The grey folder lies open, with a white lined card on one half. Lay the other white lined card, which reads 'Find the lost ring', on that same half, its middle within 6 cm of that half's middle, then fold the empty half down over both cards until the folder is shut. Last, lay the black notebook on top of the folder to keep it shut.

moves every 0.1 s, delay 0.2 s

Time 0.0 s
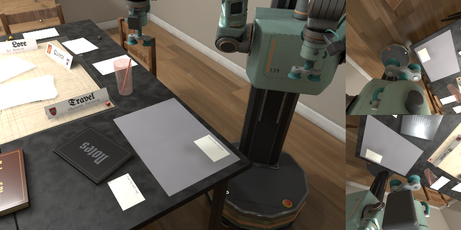C537 R475590461499600500403499522040e544531483 L586595418500600499402500521040e651531463

hold
R502498501 L502498501
R502491501e502492500 L502492501e502491500
R501483500e501483499 L501484500e500483499
R500477499e499477500 L500477499e499478500
R500474499e498476504 L500473499e499477502
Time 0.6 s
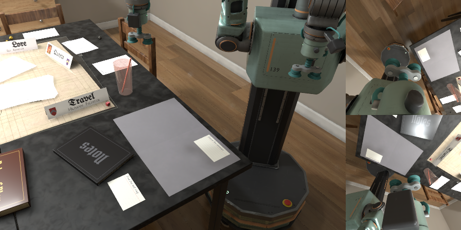C537 R475586462499600500403499522040e545527484 L587591418500600499402500521040e651527463

R500474500e499477504 L500473500e499478503
R500477501e499478502 L500476501e499479501
R500480500e500480499 L500480500e500479500
R500479500e500479499 L500480500e500479499
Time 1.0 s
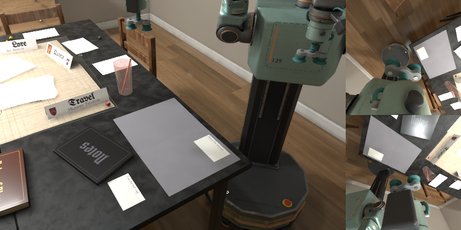C537 R475575462499600500403499522040e544518485 L586580418500600499402501521040e651518464

R500479500e500479500 L500479500e500479500
R500479500e500479500 L500479500e500479500
R501481500e501480498 L501481500e501479499
R501486500e502482494 L501486500e501480497
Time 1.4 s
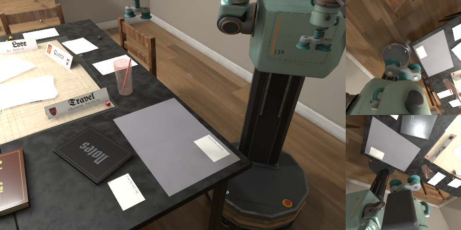C537 R475566461499600500403499522040e544509485 L586570418500600499402501521040e651509464

R500493500e501490495 L500493500e501488497
hold
hold
hold
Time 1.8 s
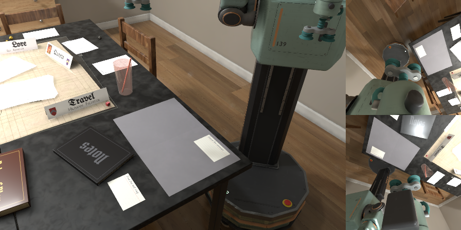C537 R475563461499600500403499522040e545504483 L587568418500600499402500521040e651504463

hold
R500505498
R500513493
R498525486
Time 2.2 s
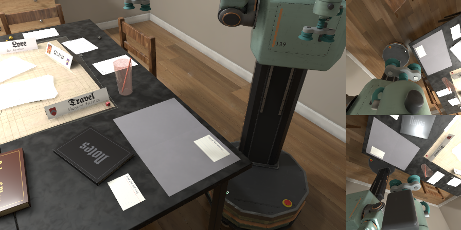C537 R475564461499600500403499522040e545504482 L586568418500600499402500521040e651504463

R497535481
R496544478
R495547476
R495549475
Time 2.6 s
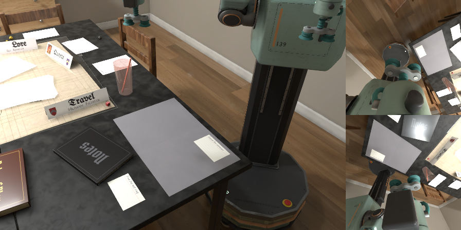C537 R474578454500600500403499522040e543510473 L586568418500600499402500521040e651504463

R496549475
R496549475
R496549475
R495549475e487530476
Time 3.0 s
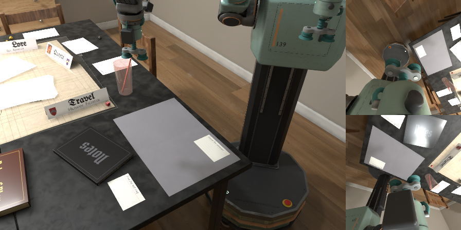C537 R472598443500600501403499522040e539520462 L586568418500600499402500521040e651504463

R495549475499500500500e486532478
R495549474
R496549474
R496549474
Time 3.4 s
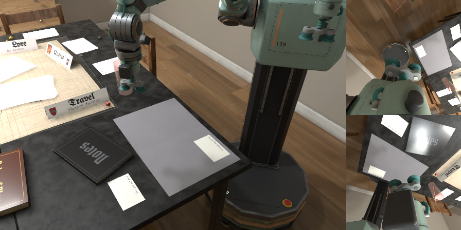C537 R470619433500600501402500522040e533533453 L586568418500600499402500521040e651504463

R496549475
R496549475
R495549474
R495549474499501500500
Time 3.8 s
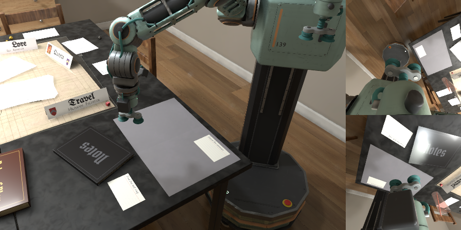C537 R468640422500600501402500522040e526547447 L586568418500600499402500521040e651504463

R495549474
R495548473
R495547473
R495544474
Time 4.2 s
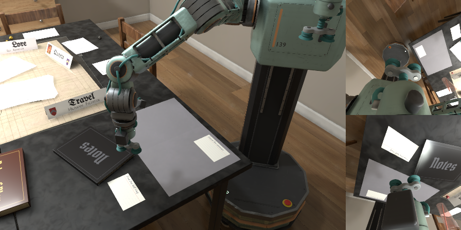C537 R466661411500600501403500523040e518565445 L586568418500600499402500521040e651504463

R495539476
R496528482
R498517489
R499507495
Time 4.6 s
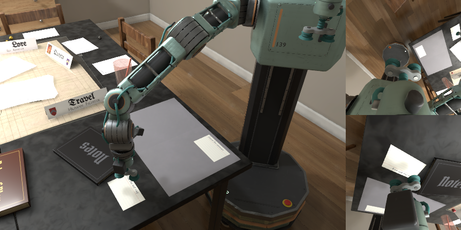C537 R464677402500600501403500523040e510583447 L586568418500600499402500521040e651504463

R500502498
hold
hold
R499504500
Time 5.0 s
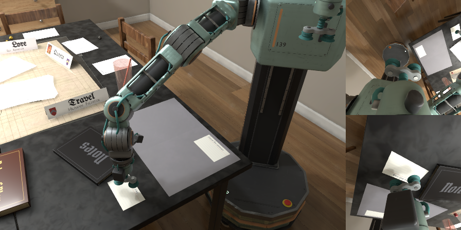C537 R464679400500600500403500523040e509586447 L586568418500600499402500521040e651504463

R498510501
R497516502
R496519502
R497518501
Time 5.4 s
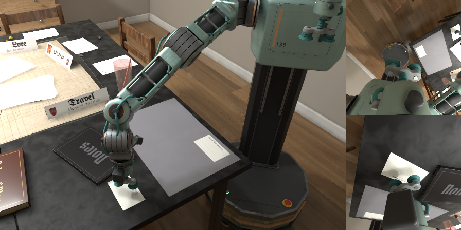C537 R463683401500600500403500523040e507589448 L586568418500600499402500521040e651504463

R499514500
R500510500
R501507500
R501504500
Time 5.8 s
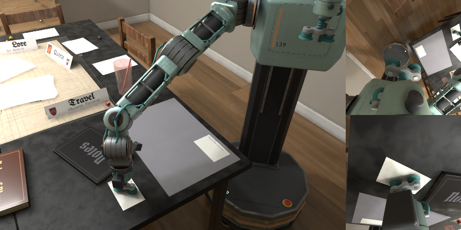C537 R462689401500600500403500522040e505596450 L586568418500600499402501521040e651504463

hold
hold
R500500500500500500460
hold
hold
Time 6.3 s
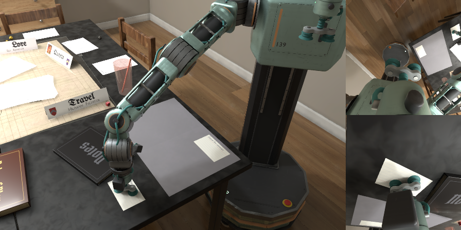C537 R462690401500600500403500522040e505597451 L586568418500600499402500521040e651504463

hold
hold
hold
hold
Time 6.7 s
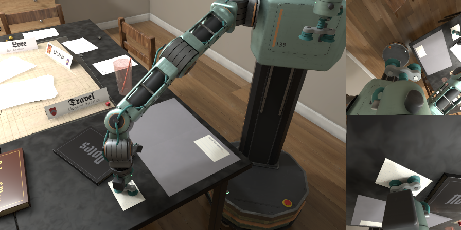C537 R462690401500600500403500522000e505597451 L586568418500600499402500521040e651504463

hold
R500499500
R500496500
R500491500
R500484500
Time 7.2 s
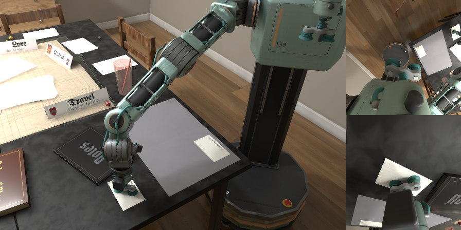C537 R462690401500600500403500523000e505596450 L586568418500600499402501521040e651504463

R501482500
R500482500
R500488500
R500494500
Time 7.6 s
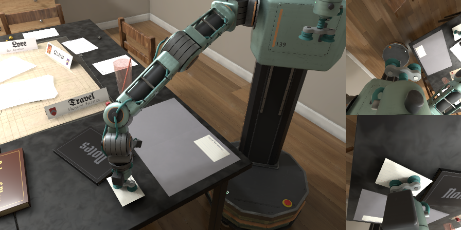C537 R462683401500600500403500523000e507589449 L586568418500600499402500521040e651504463

hold
hold
hold
R505500503
R511500508
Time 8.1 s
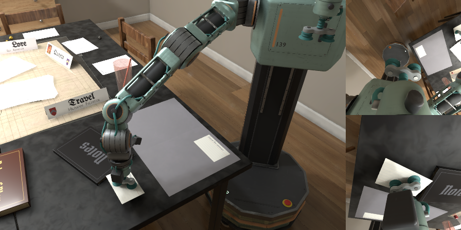C537 R462682401500600500403500523000e507588448 L586568418500600499402501521040e651504463

R521500515e527484483
R530499522e537479481
R537499527 Le500500500
R541499531
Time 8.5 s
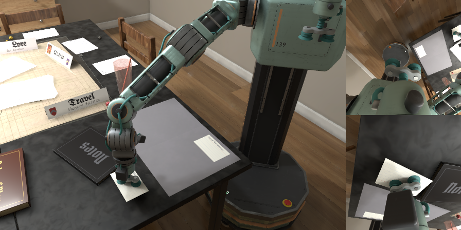C537 R468682405499600499403500523000e517581442 L586568418501600499402501521040e651503463

R542499533
R542497532
R543500533502501499500
R543500532
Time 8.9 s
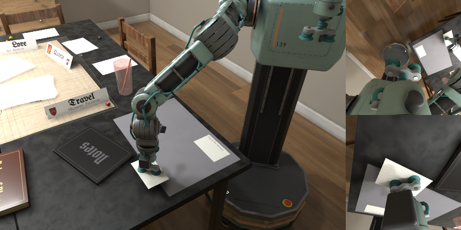C537 R485681418499600499403499523000e536573437 L586568418500600499402501521040e651504463

R542500532
R542501532e529488499
R539507529e515487501
R532514525e504491501
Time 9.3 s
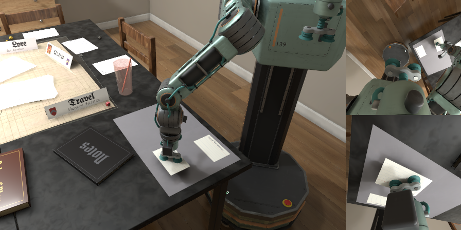C537 R503681431500600500403500524000e550568435 L586568418500600499402501521040e651504463

R521518515e498502500
R509518507
R502514502
R501509500500500500530
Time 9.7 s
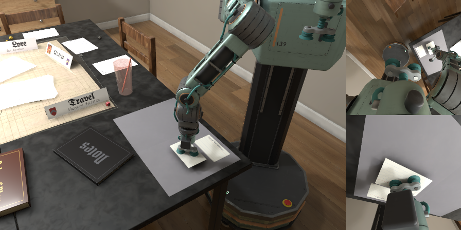C537 R514687440500600500403500524000e551568435 L586568418500600499402500521040e651504463

R501504499
R500502500
hold
hold
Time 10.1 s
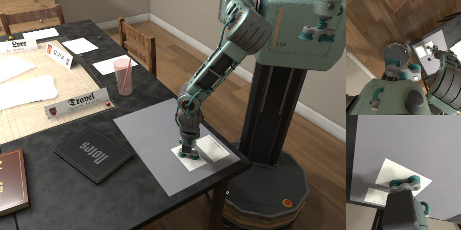C537 R514690440500600500403500524040e550570435 L586568418500600499402500521040e651504463

R500500500
hold
hold
hold
R500494500
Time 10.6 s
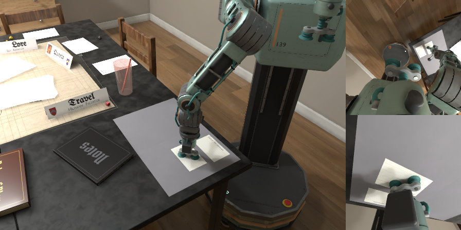C537 R514690440500600500403500524040e550570435 L586568418500600499402500521040e651504463

R498488502
R490482508499496499500
R480480516499492498500
R469485525498488497500
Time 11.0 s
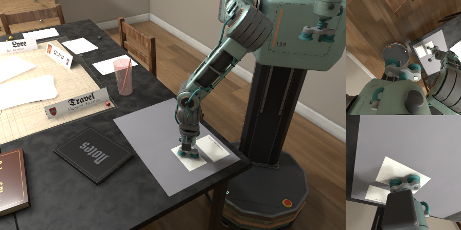C537 R513686441500600500402500522040e549567436 L587568418500600499402500521040e651504463

R462492531498485496500
R458497534498484496500
R458497534498483496500e452509512
R458497534498483496500e454510514
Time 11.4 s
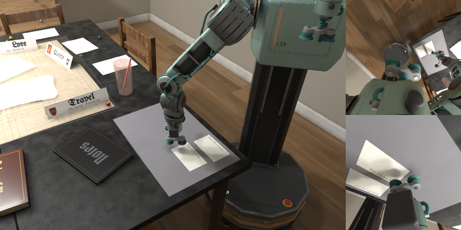C537 R498682453506600498400506502040e533565439 L586568418500600499402500521040e651504463

R458496534498483496500e453510518
R458497534498484496500e455510520
R458497534498484496500
R458497534498483496500
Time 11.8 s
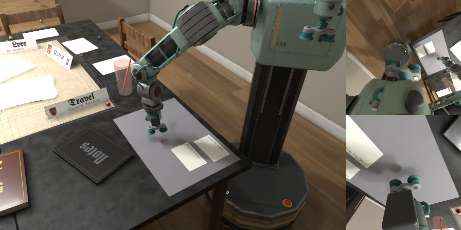C537 R481680468512599498403511477040e513569446 L586568418500600499402500521040e651504463

R459496534498483497500
R462497532498485497500
R467498528498487497500
R476498520499490498500
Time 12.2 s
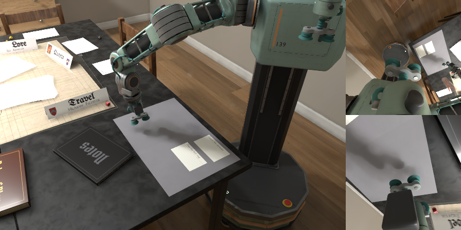C537 R464679482518598499412516455040e497574457 L586568418500600499402500521040e651504463

R485498513499494499500
R493499506
R498499502500499500500
hold
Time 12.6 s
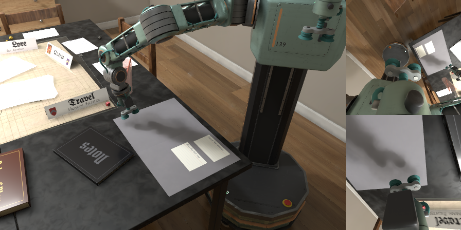C537 R456679488521598499418517446040e490576463 L586568418500600499402501521040e651504463

hold
R500507499
R500513499
R500518500
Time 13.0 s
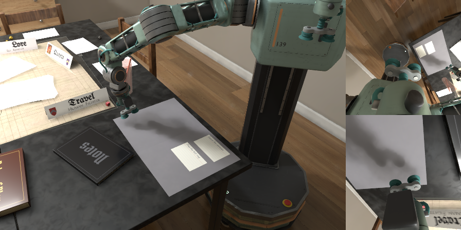C537 R456680488521598500418517446040e490577463 L586568418500600499402500521040e651504463

R500519500
R500518500
R500515500
R500511500
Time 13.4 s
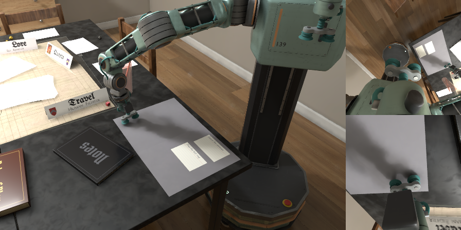C537 R456687488521598500418517446040e489582464 L586568418500600499402500521040e651504463

R500508500
R501505500
R500502500
hold
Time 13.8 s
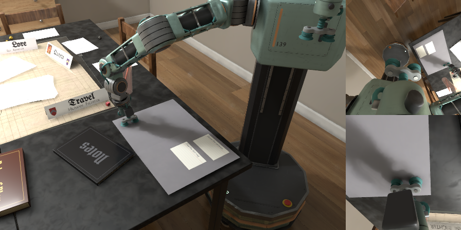C537 R456691488521598500418517446040e488585465 L586568418500600499402500521040e651504463

R500500500500500500460
hold
R500501500
hold
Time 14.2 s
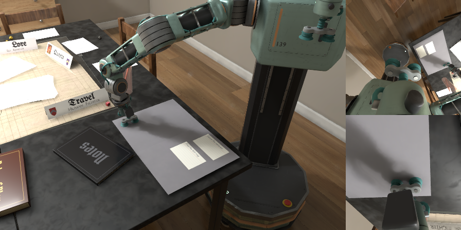C537 R456691488520598500418517446000e488585465 L586568418500600499402500521040e651504463

hold
hold
hold
hold
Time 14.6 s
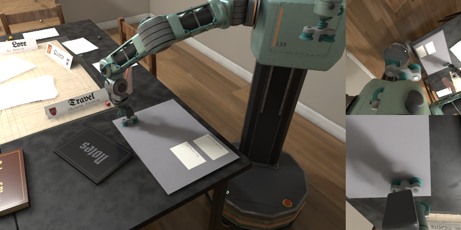C537 R456691488520598500418517446000e488585465 L587568418500600499402500521040e651504463

hold
R500500500e495493504
Re493488508
R500496500502500501500e496482506
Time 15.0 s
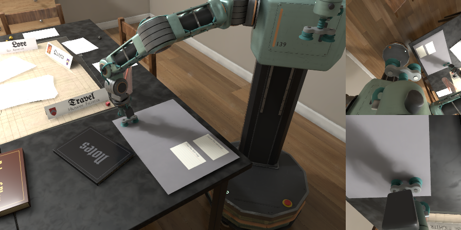C537 R456691488520598500418517446000e488584465 L587568418500600499402500521040e651504463

R500491500505499503500e505482495
R501481499510499506500
R502471498515500509500
R504470496517500510500
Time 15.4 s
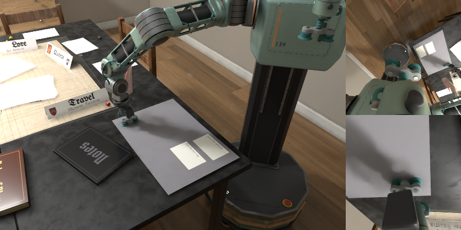C537 R456688488516599506417517446000e490577463 L586568418501600499402501521040e651504463

R504471495518500510500
R504472493518500510500
R505473492518500510500
R506474490518500510500
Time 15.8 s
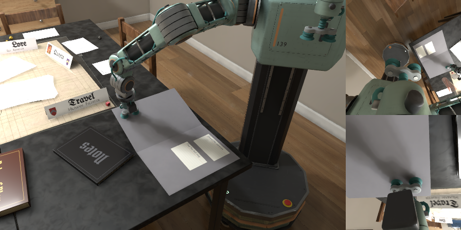C537 R458675486500595530415516450000e508571449 L587568418500600499402501521040e651504463

R508475488517500510500
R509476486517500510500
R510477486517501510500
R510479484518501510500
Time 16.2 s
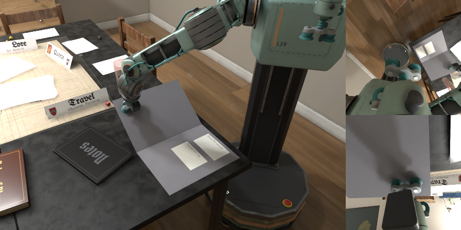C537 R461664481485584552412513454000e527571439 L587568418500600499402500521040e651504463

R511480483518501510500
R512482482517501510500
R513484481517500510500
R513486479517500510500
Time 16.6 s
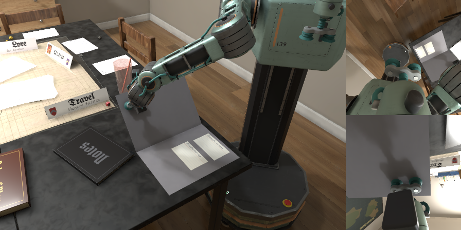C537 R466655473473565571410510457000e544575435 L587568418500600499402500521040e651504463

R513488478517501510500
R513490478517501510500
R514491478517501510500
R514493477517501510500
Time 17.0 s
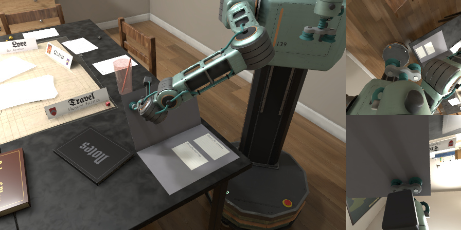C537 R472649464465541584409506459000e556583434 L587568417500600499402500521040e651504463

R515496477517501510500
R514498477517501510500
R514500477517501510500
R514502477517501510500
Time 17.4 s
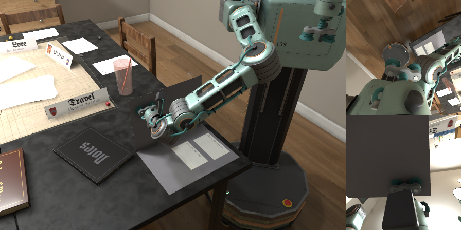C537 R479647453460513591408501460000e562595435 L587568417500600499402500521040e651504463

R515504477517501510500
R513505480515501509500
R510506485511501507530
R505504491507501505500
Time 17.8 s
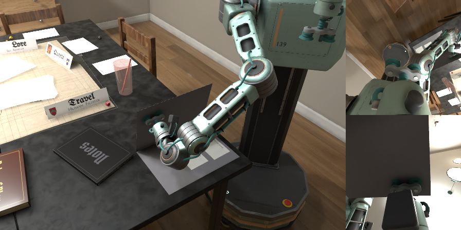C537 R485648443461486591408497460000e563609438 L587568417500600499402500521040e651504463

hold
hold
hold
hold
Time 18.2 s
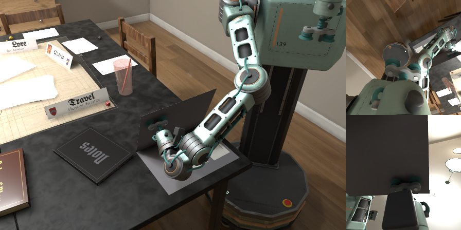C537 R486649441462478590408495460040e561613439 L586568418500600499402501521040e651504463

hold
R500500500
R502501498498500498500
R504502494496499497500
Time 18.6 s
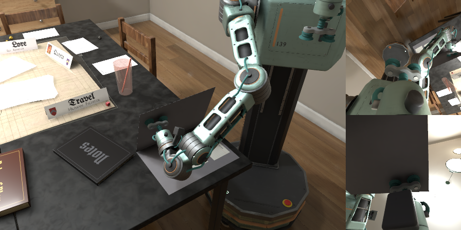C537 R487649441462478590408495460040e561613439 L586568418500600499402500521040e651504463

R507503489492499494500
R510504486488499492500
R511504484485498490500
R511505483483498490500
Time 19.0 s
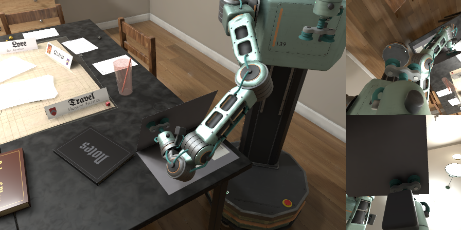C537 R489650437460491591409498460040e562607437 L586568418500600499402500521040e651504463

R512505483483498490500
R512506483483498489500
R513509482483498489500
R512511482482498489500
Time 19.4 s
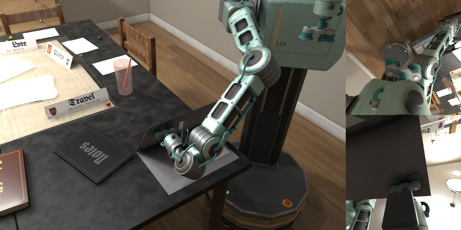C537 R494653430457519588410502456040e562593435 L586568418500600499402501521040e651504463

R512514483482498490500
R512515484482498490500
R512517484483499490500
R512519484483499490500
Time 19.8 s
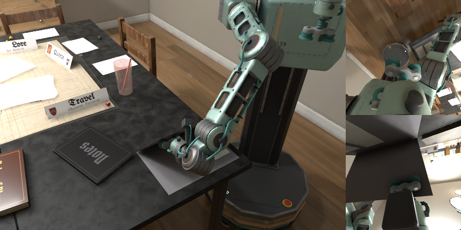C537 R499659423459546579412504453040e560583434 L586568418500600499402500521040e651504463

R513523483482498490500
R513525483482498490500
R513527484482499490500
R511528485482499490500
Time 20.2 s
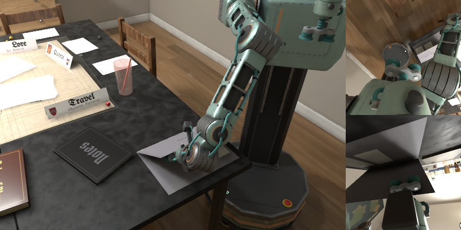C537 R504668416466569563414504449040e556577434 L586568418500600499402500521040e651504463

R510529487483499491500
R509527489485499492500
R507525492488499494500
R505523494491499496500
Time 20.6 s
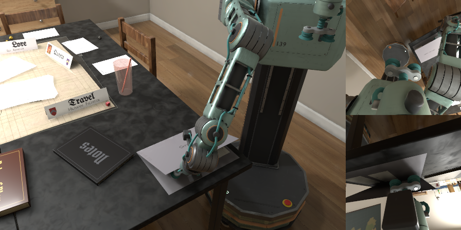C537 R508680410475586544415503447040e551576434 L586568418500600499402500521040e651504463

R506517494
R506508493498500500500
R506503491499500500500
R506501490
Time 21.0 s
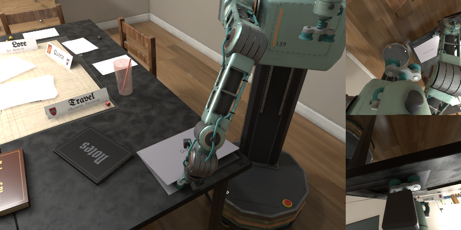C537 R511687407478590537416501447040e550579434 L586568418500600499402500521040e651504463

R507500489
R508499488
R509499487
R508500488
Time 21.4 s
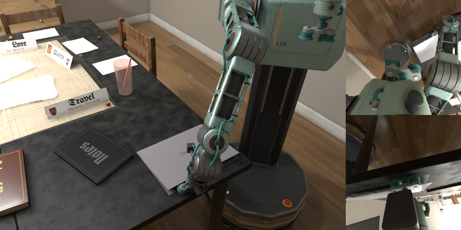C537 R514687402478590537416501447040e550582434 L586568418500600499402501521040e651504463

R505500493
R502500497
hold
hold
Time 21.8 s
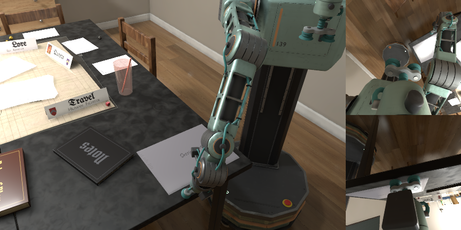C537 R516687399478590537416501446040e550584434 L586568418500600499402500521040e651504463

hold
R500494500
R499486501
R492475504499500500500
R483470509498500499500
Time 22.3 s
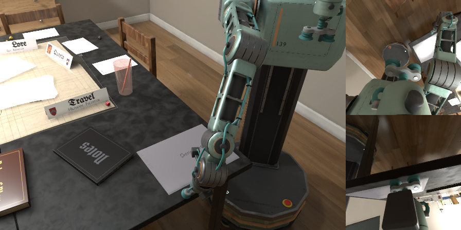C537 R516686399478590537416501446040e551581434 L586568418500600499402501521040e651504463

R469477515496500497500
R457490520495500496500e480484504
R451498523494500496500e475489505
R450499524494500496500
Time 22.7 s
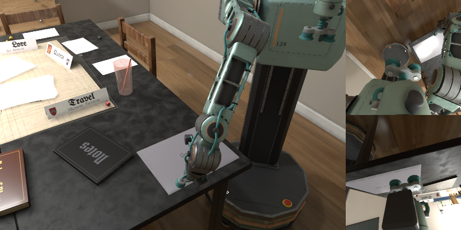C537 R507676404480592533416501446040e546570435 L587568418500600499402500521040e651504463

R450499524494500496500
R451499524494500497500
R451499524494500497500
R450499523494500497500
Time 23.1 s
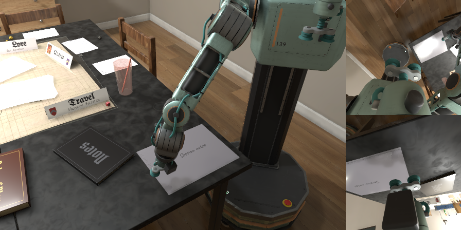C537 R486676414485596525416501446040e532568438 L586568418500600499402500521040e651504463

R450499524493501496500
R451499524493500496500
R450499524494500497500
R450499524494500497500
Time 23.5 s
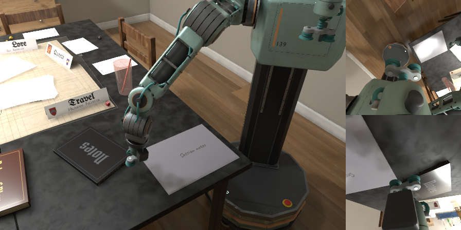C537 R465675424491598516415501447040e515568445 L586568418500600499402500521040e651504463

R450499524493500496500
R451499523493500496500
R454499522494500497500
R460498520495500498500
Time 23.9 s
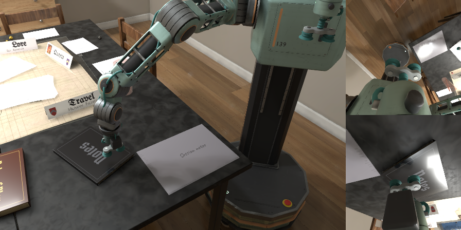C537 R444675434496600507416501446040e497571457 L586568418500600499402500521040e651504463

R471499515496500498500
R482499509
R491499503
R498499501499500500500
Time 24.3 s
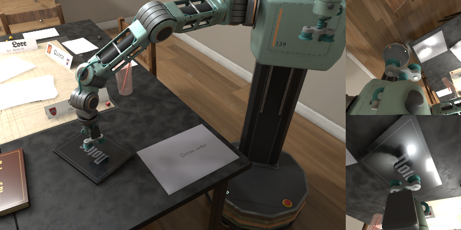C537 R429675442500600501416500446040e486576467 L586568418500600499402500521040e651504463

hold
hold
R500505500
R500511500
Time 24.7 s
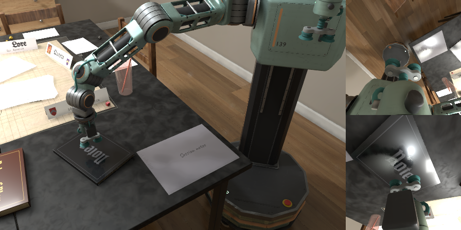C537 R428675442500600500416500446040e486577468 L586568418500600499402500521040e651504463

R500518501
R501521501
R501519501
R500514500
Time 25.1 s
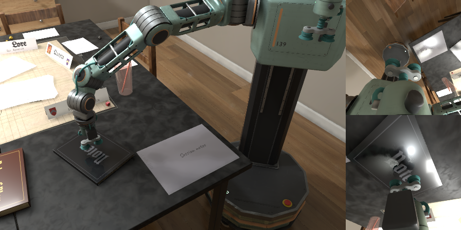C537 R428680442500600500416500446040e485582469 L586568418500600499402500521040e651504463

R500511501
R500508500
R500504500
R500501500
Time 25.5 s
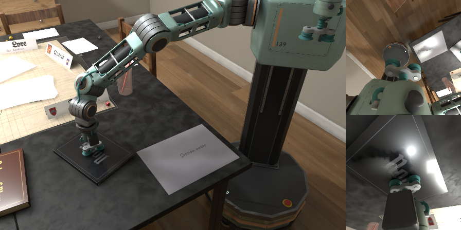C537 R428686443500600500416500446040e484587470 L586568418500600499402500521040e651504463

hold
R500500501500500500460
hold
R500500500
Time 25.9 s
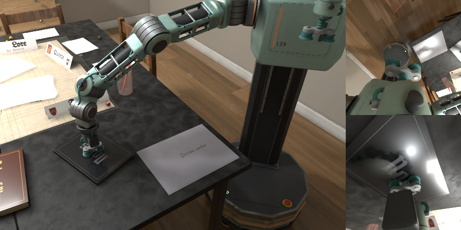C537 R428687443500600500416500446040e484587470 L586568418500600499402500521040e651504463

hold
hold
hold
hold
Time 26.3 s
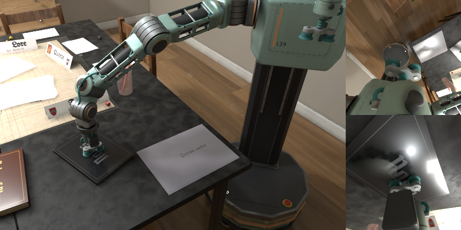C537 R428687443500600500416500446000e484588470 L586568418500600499402500521040e651504463

hold
R500499500
R500497500
R500494500
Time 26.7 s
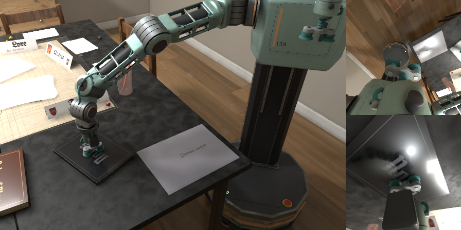C537 R428687443500600500416500446000e484588470 L586568418500600499402500521040e651504463

R500489500
R500484500
R501477500
R501477500
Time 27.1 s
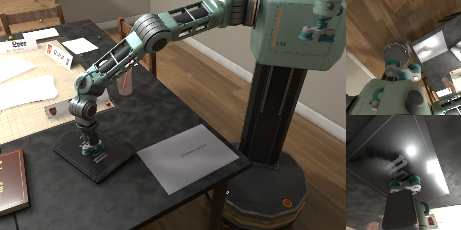C537 R428683443500600500416500446000e485584469 L586568418500600499402501521040e651504463

R500482499
R500489500
hold
hold
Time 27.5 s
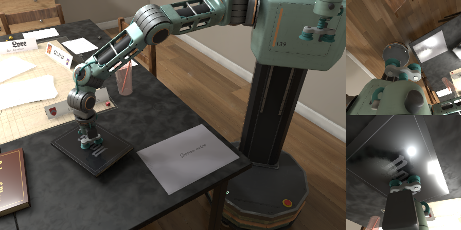C537 R428676443500600500416500446000e486578468 L586568418500600499402500521040e651504463

hold
R505498500500498500500
R512499500500495500500
R523499499500491500500
R532499499500488500500
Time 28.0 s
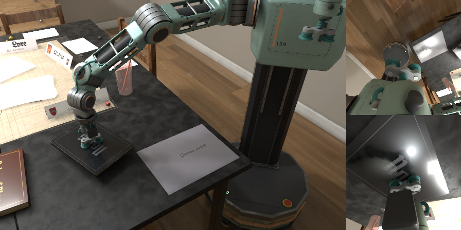C537 R429676443500600500417500444000e487576466 L586568418500600499402501521040e651504463

R540498499500484500500
R544498500500482500500
R546498500501482500500
R546499500501482500500
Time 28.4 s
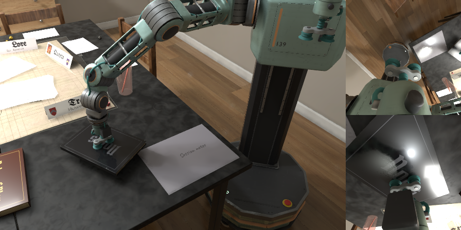C537 R443676442500600499430499429000e498569456 L586568418500600499402501521040e651504463

R546500500501482499500
R546500500500482499500
R546499500500481500500
R546498500500481500500
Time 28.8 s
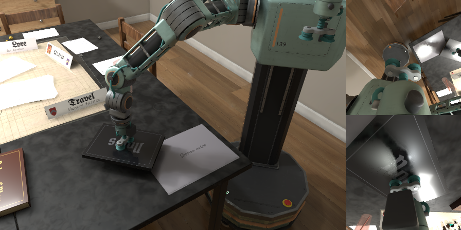C537 R462676442500600500451500413000e514565446 L586568418500600499402501521040e651504463

R546499499500482499500
R545499500500482499500
R545499500500482500500
R545499500501482500500
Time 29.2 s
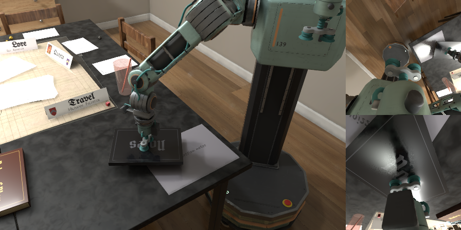C537 R482677442500600499477499403000e530563440 L586568418500600499402501521040e651504463

R546500500501481499500
R545501500500481499500
R542506500500483500500
R538512500500485500500e523502498
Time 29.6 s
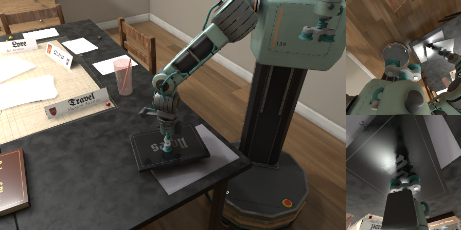C537 R501677441500600500504500400000e546562437 L586568418500600499402501521040e651504463

R524517500500491499500e508506498
R511517500500496499500e499511498
R502514500e497511498
R500510500500500500530e497507499
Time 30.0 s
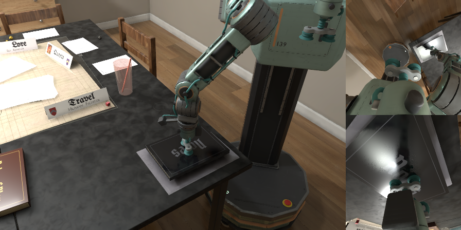C537 R514683441500600500522500402000e552566436 L587568418500600499402500521040e651504463

R500504500
hold
hold
hold
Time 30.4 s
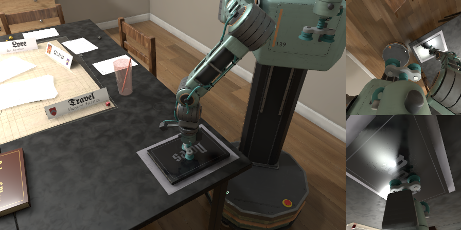C537 R514686441500600500523500403040e551567435 L587568418500600499402500521040e651504463

hold
hold
hold
R500495500
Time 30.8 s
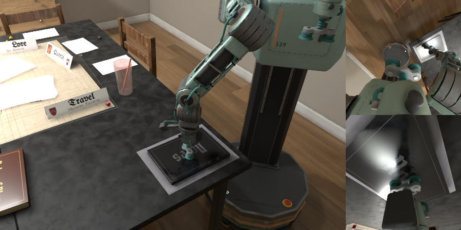C537 R514686441500600500522500403040e551568435 L586568418500600499402500521040e651504463

R500488500e497484503
R501476502e495470507
R503465506e500462510
R506458512e504456514
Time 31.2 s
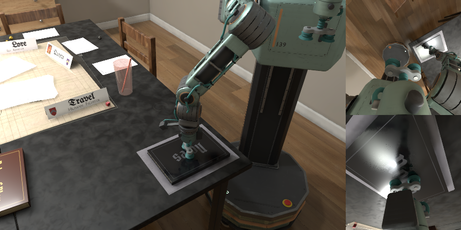C537 R514683441500600500522500403040e550561437 L586568418500600499402501521040e651504463

R509456518e504453518
R511460521500499500500e503455520
R510466519e499459521
R507475514e499470517
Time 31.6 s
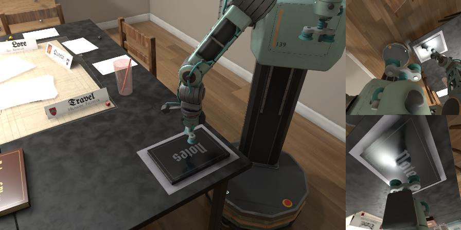C537 R517666447500600500522500403040e552543444 L586568418500600499402500521040e651504463

R504485508e501482511
R502493504
hold
hold
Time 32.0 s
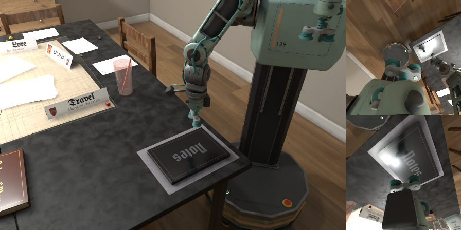C537 R520657452500600499523499403040e552534449 L586568418500600499402501521040e651504463

hold
hold
hold
hold
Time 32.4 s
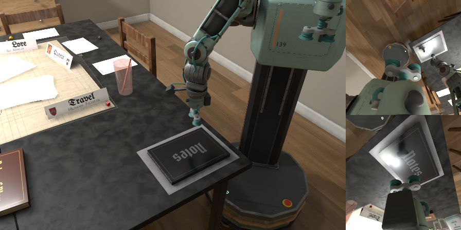C537 R520656452500600500523500403040e552534449 L586568418500600499402501521040e651504463

hold
hold
hold
hold
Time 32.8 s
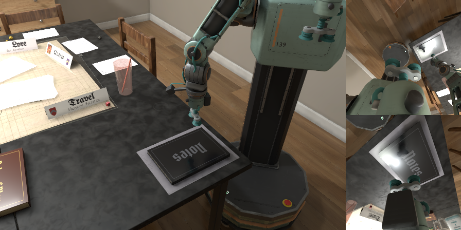C537 R520656452500600500523500403040e552534449 L586568418500600499402500521040e651504463

done
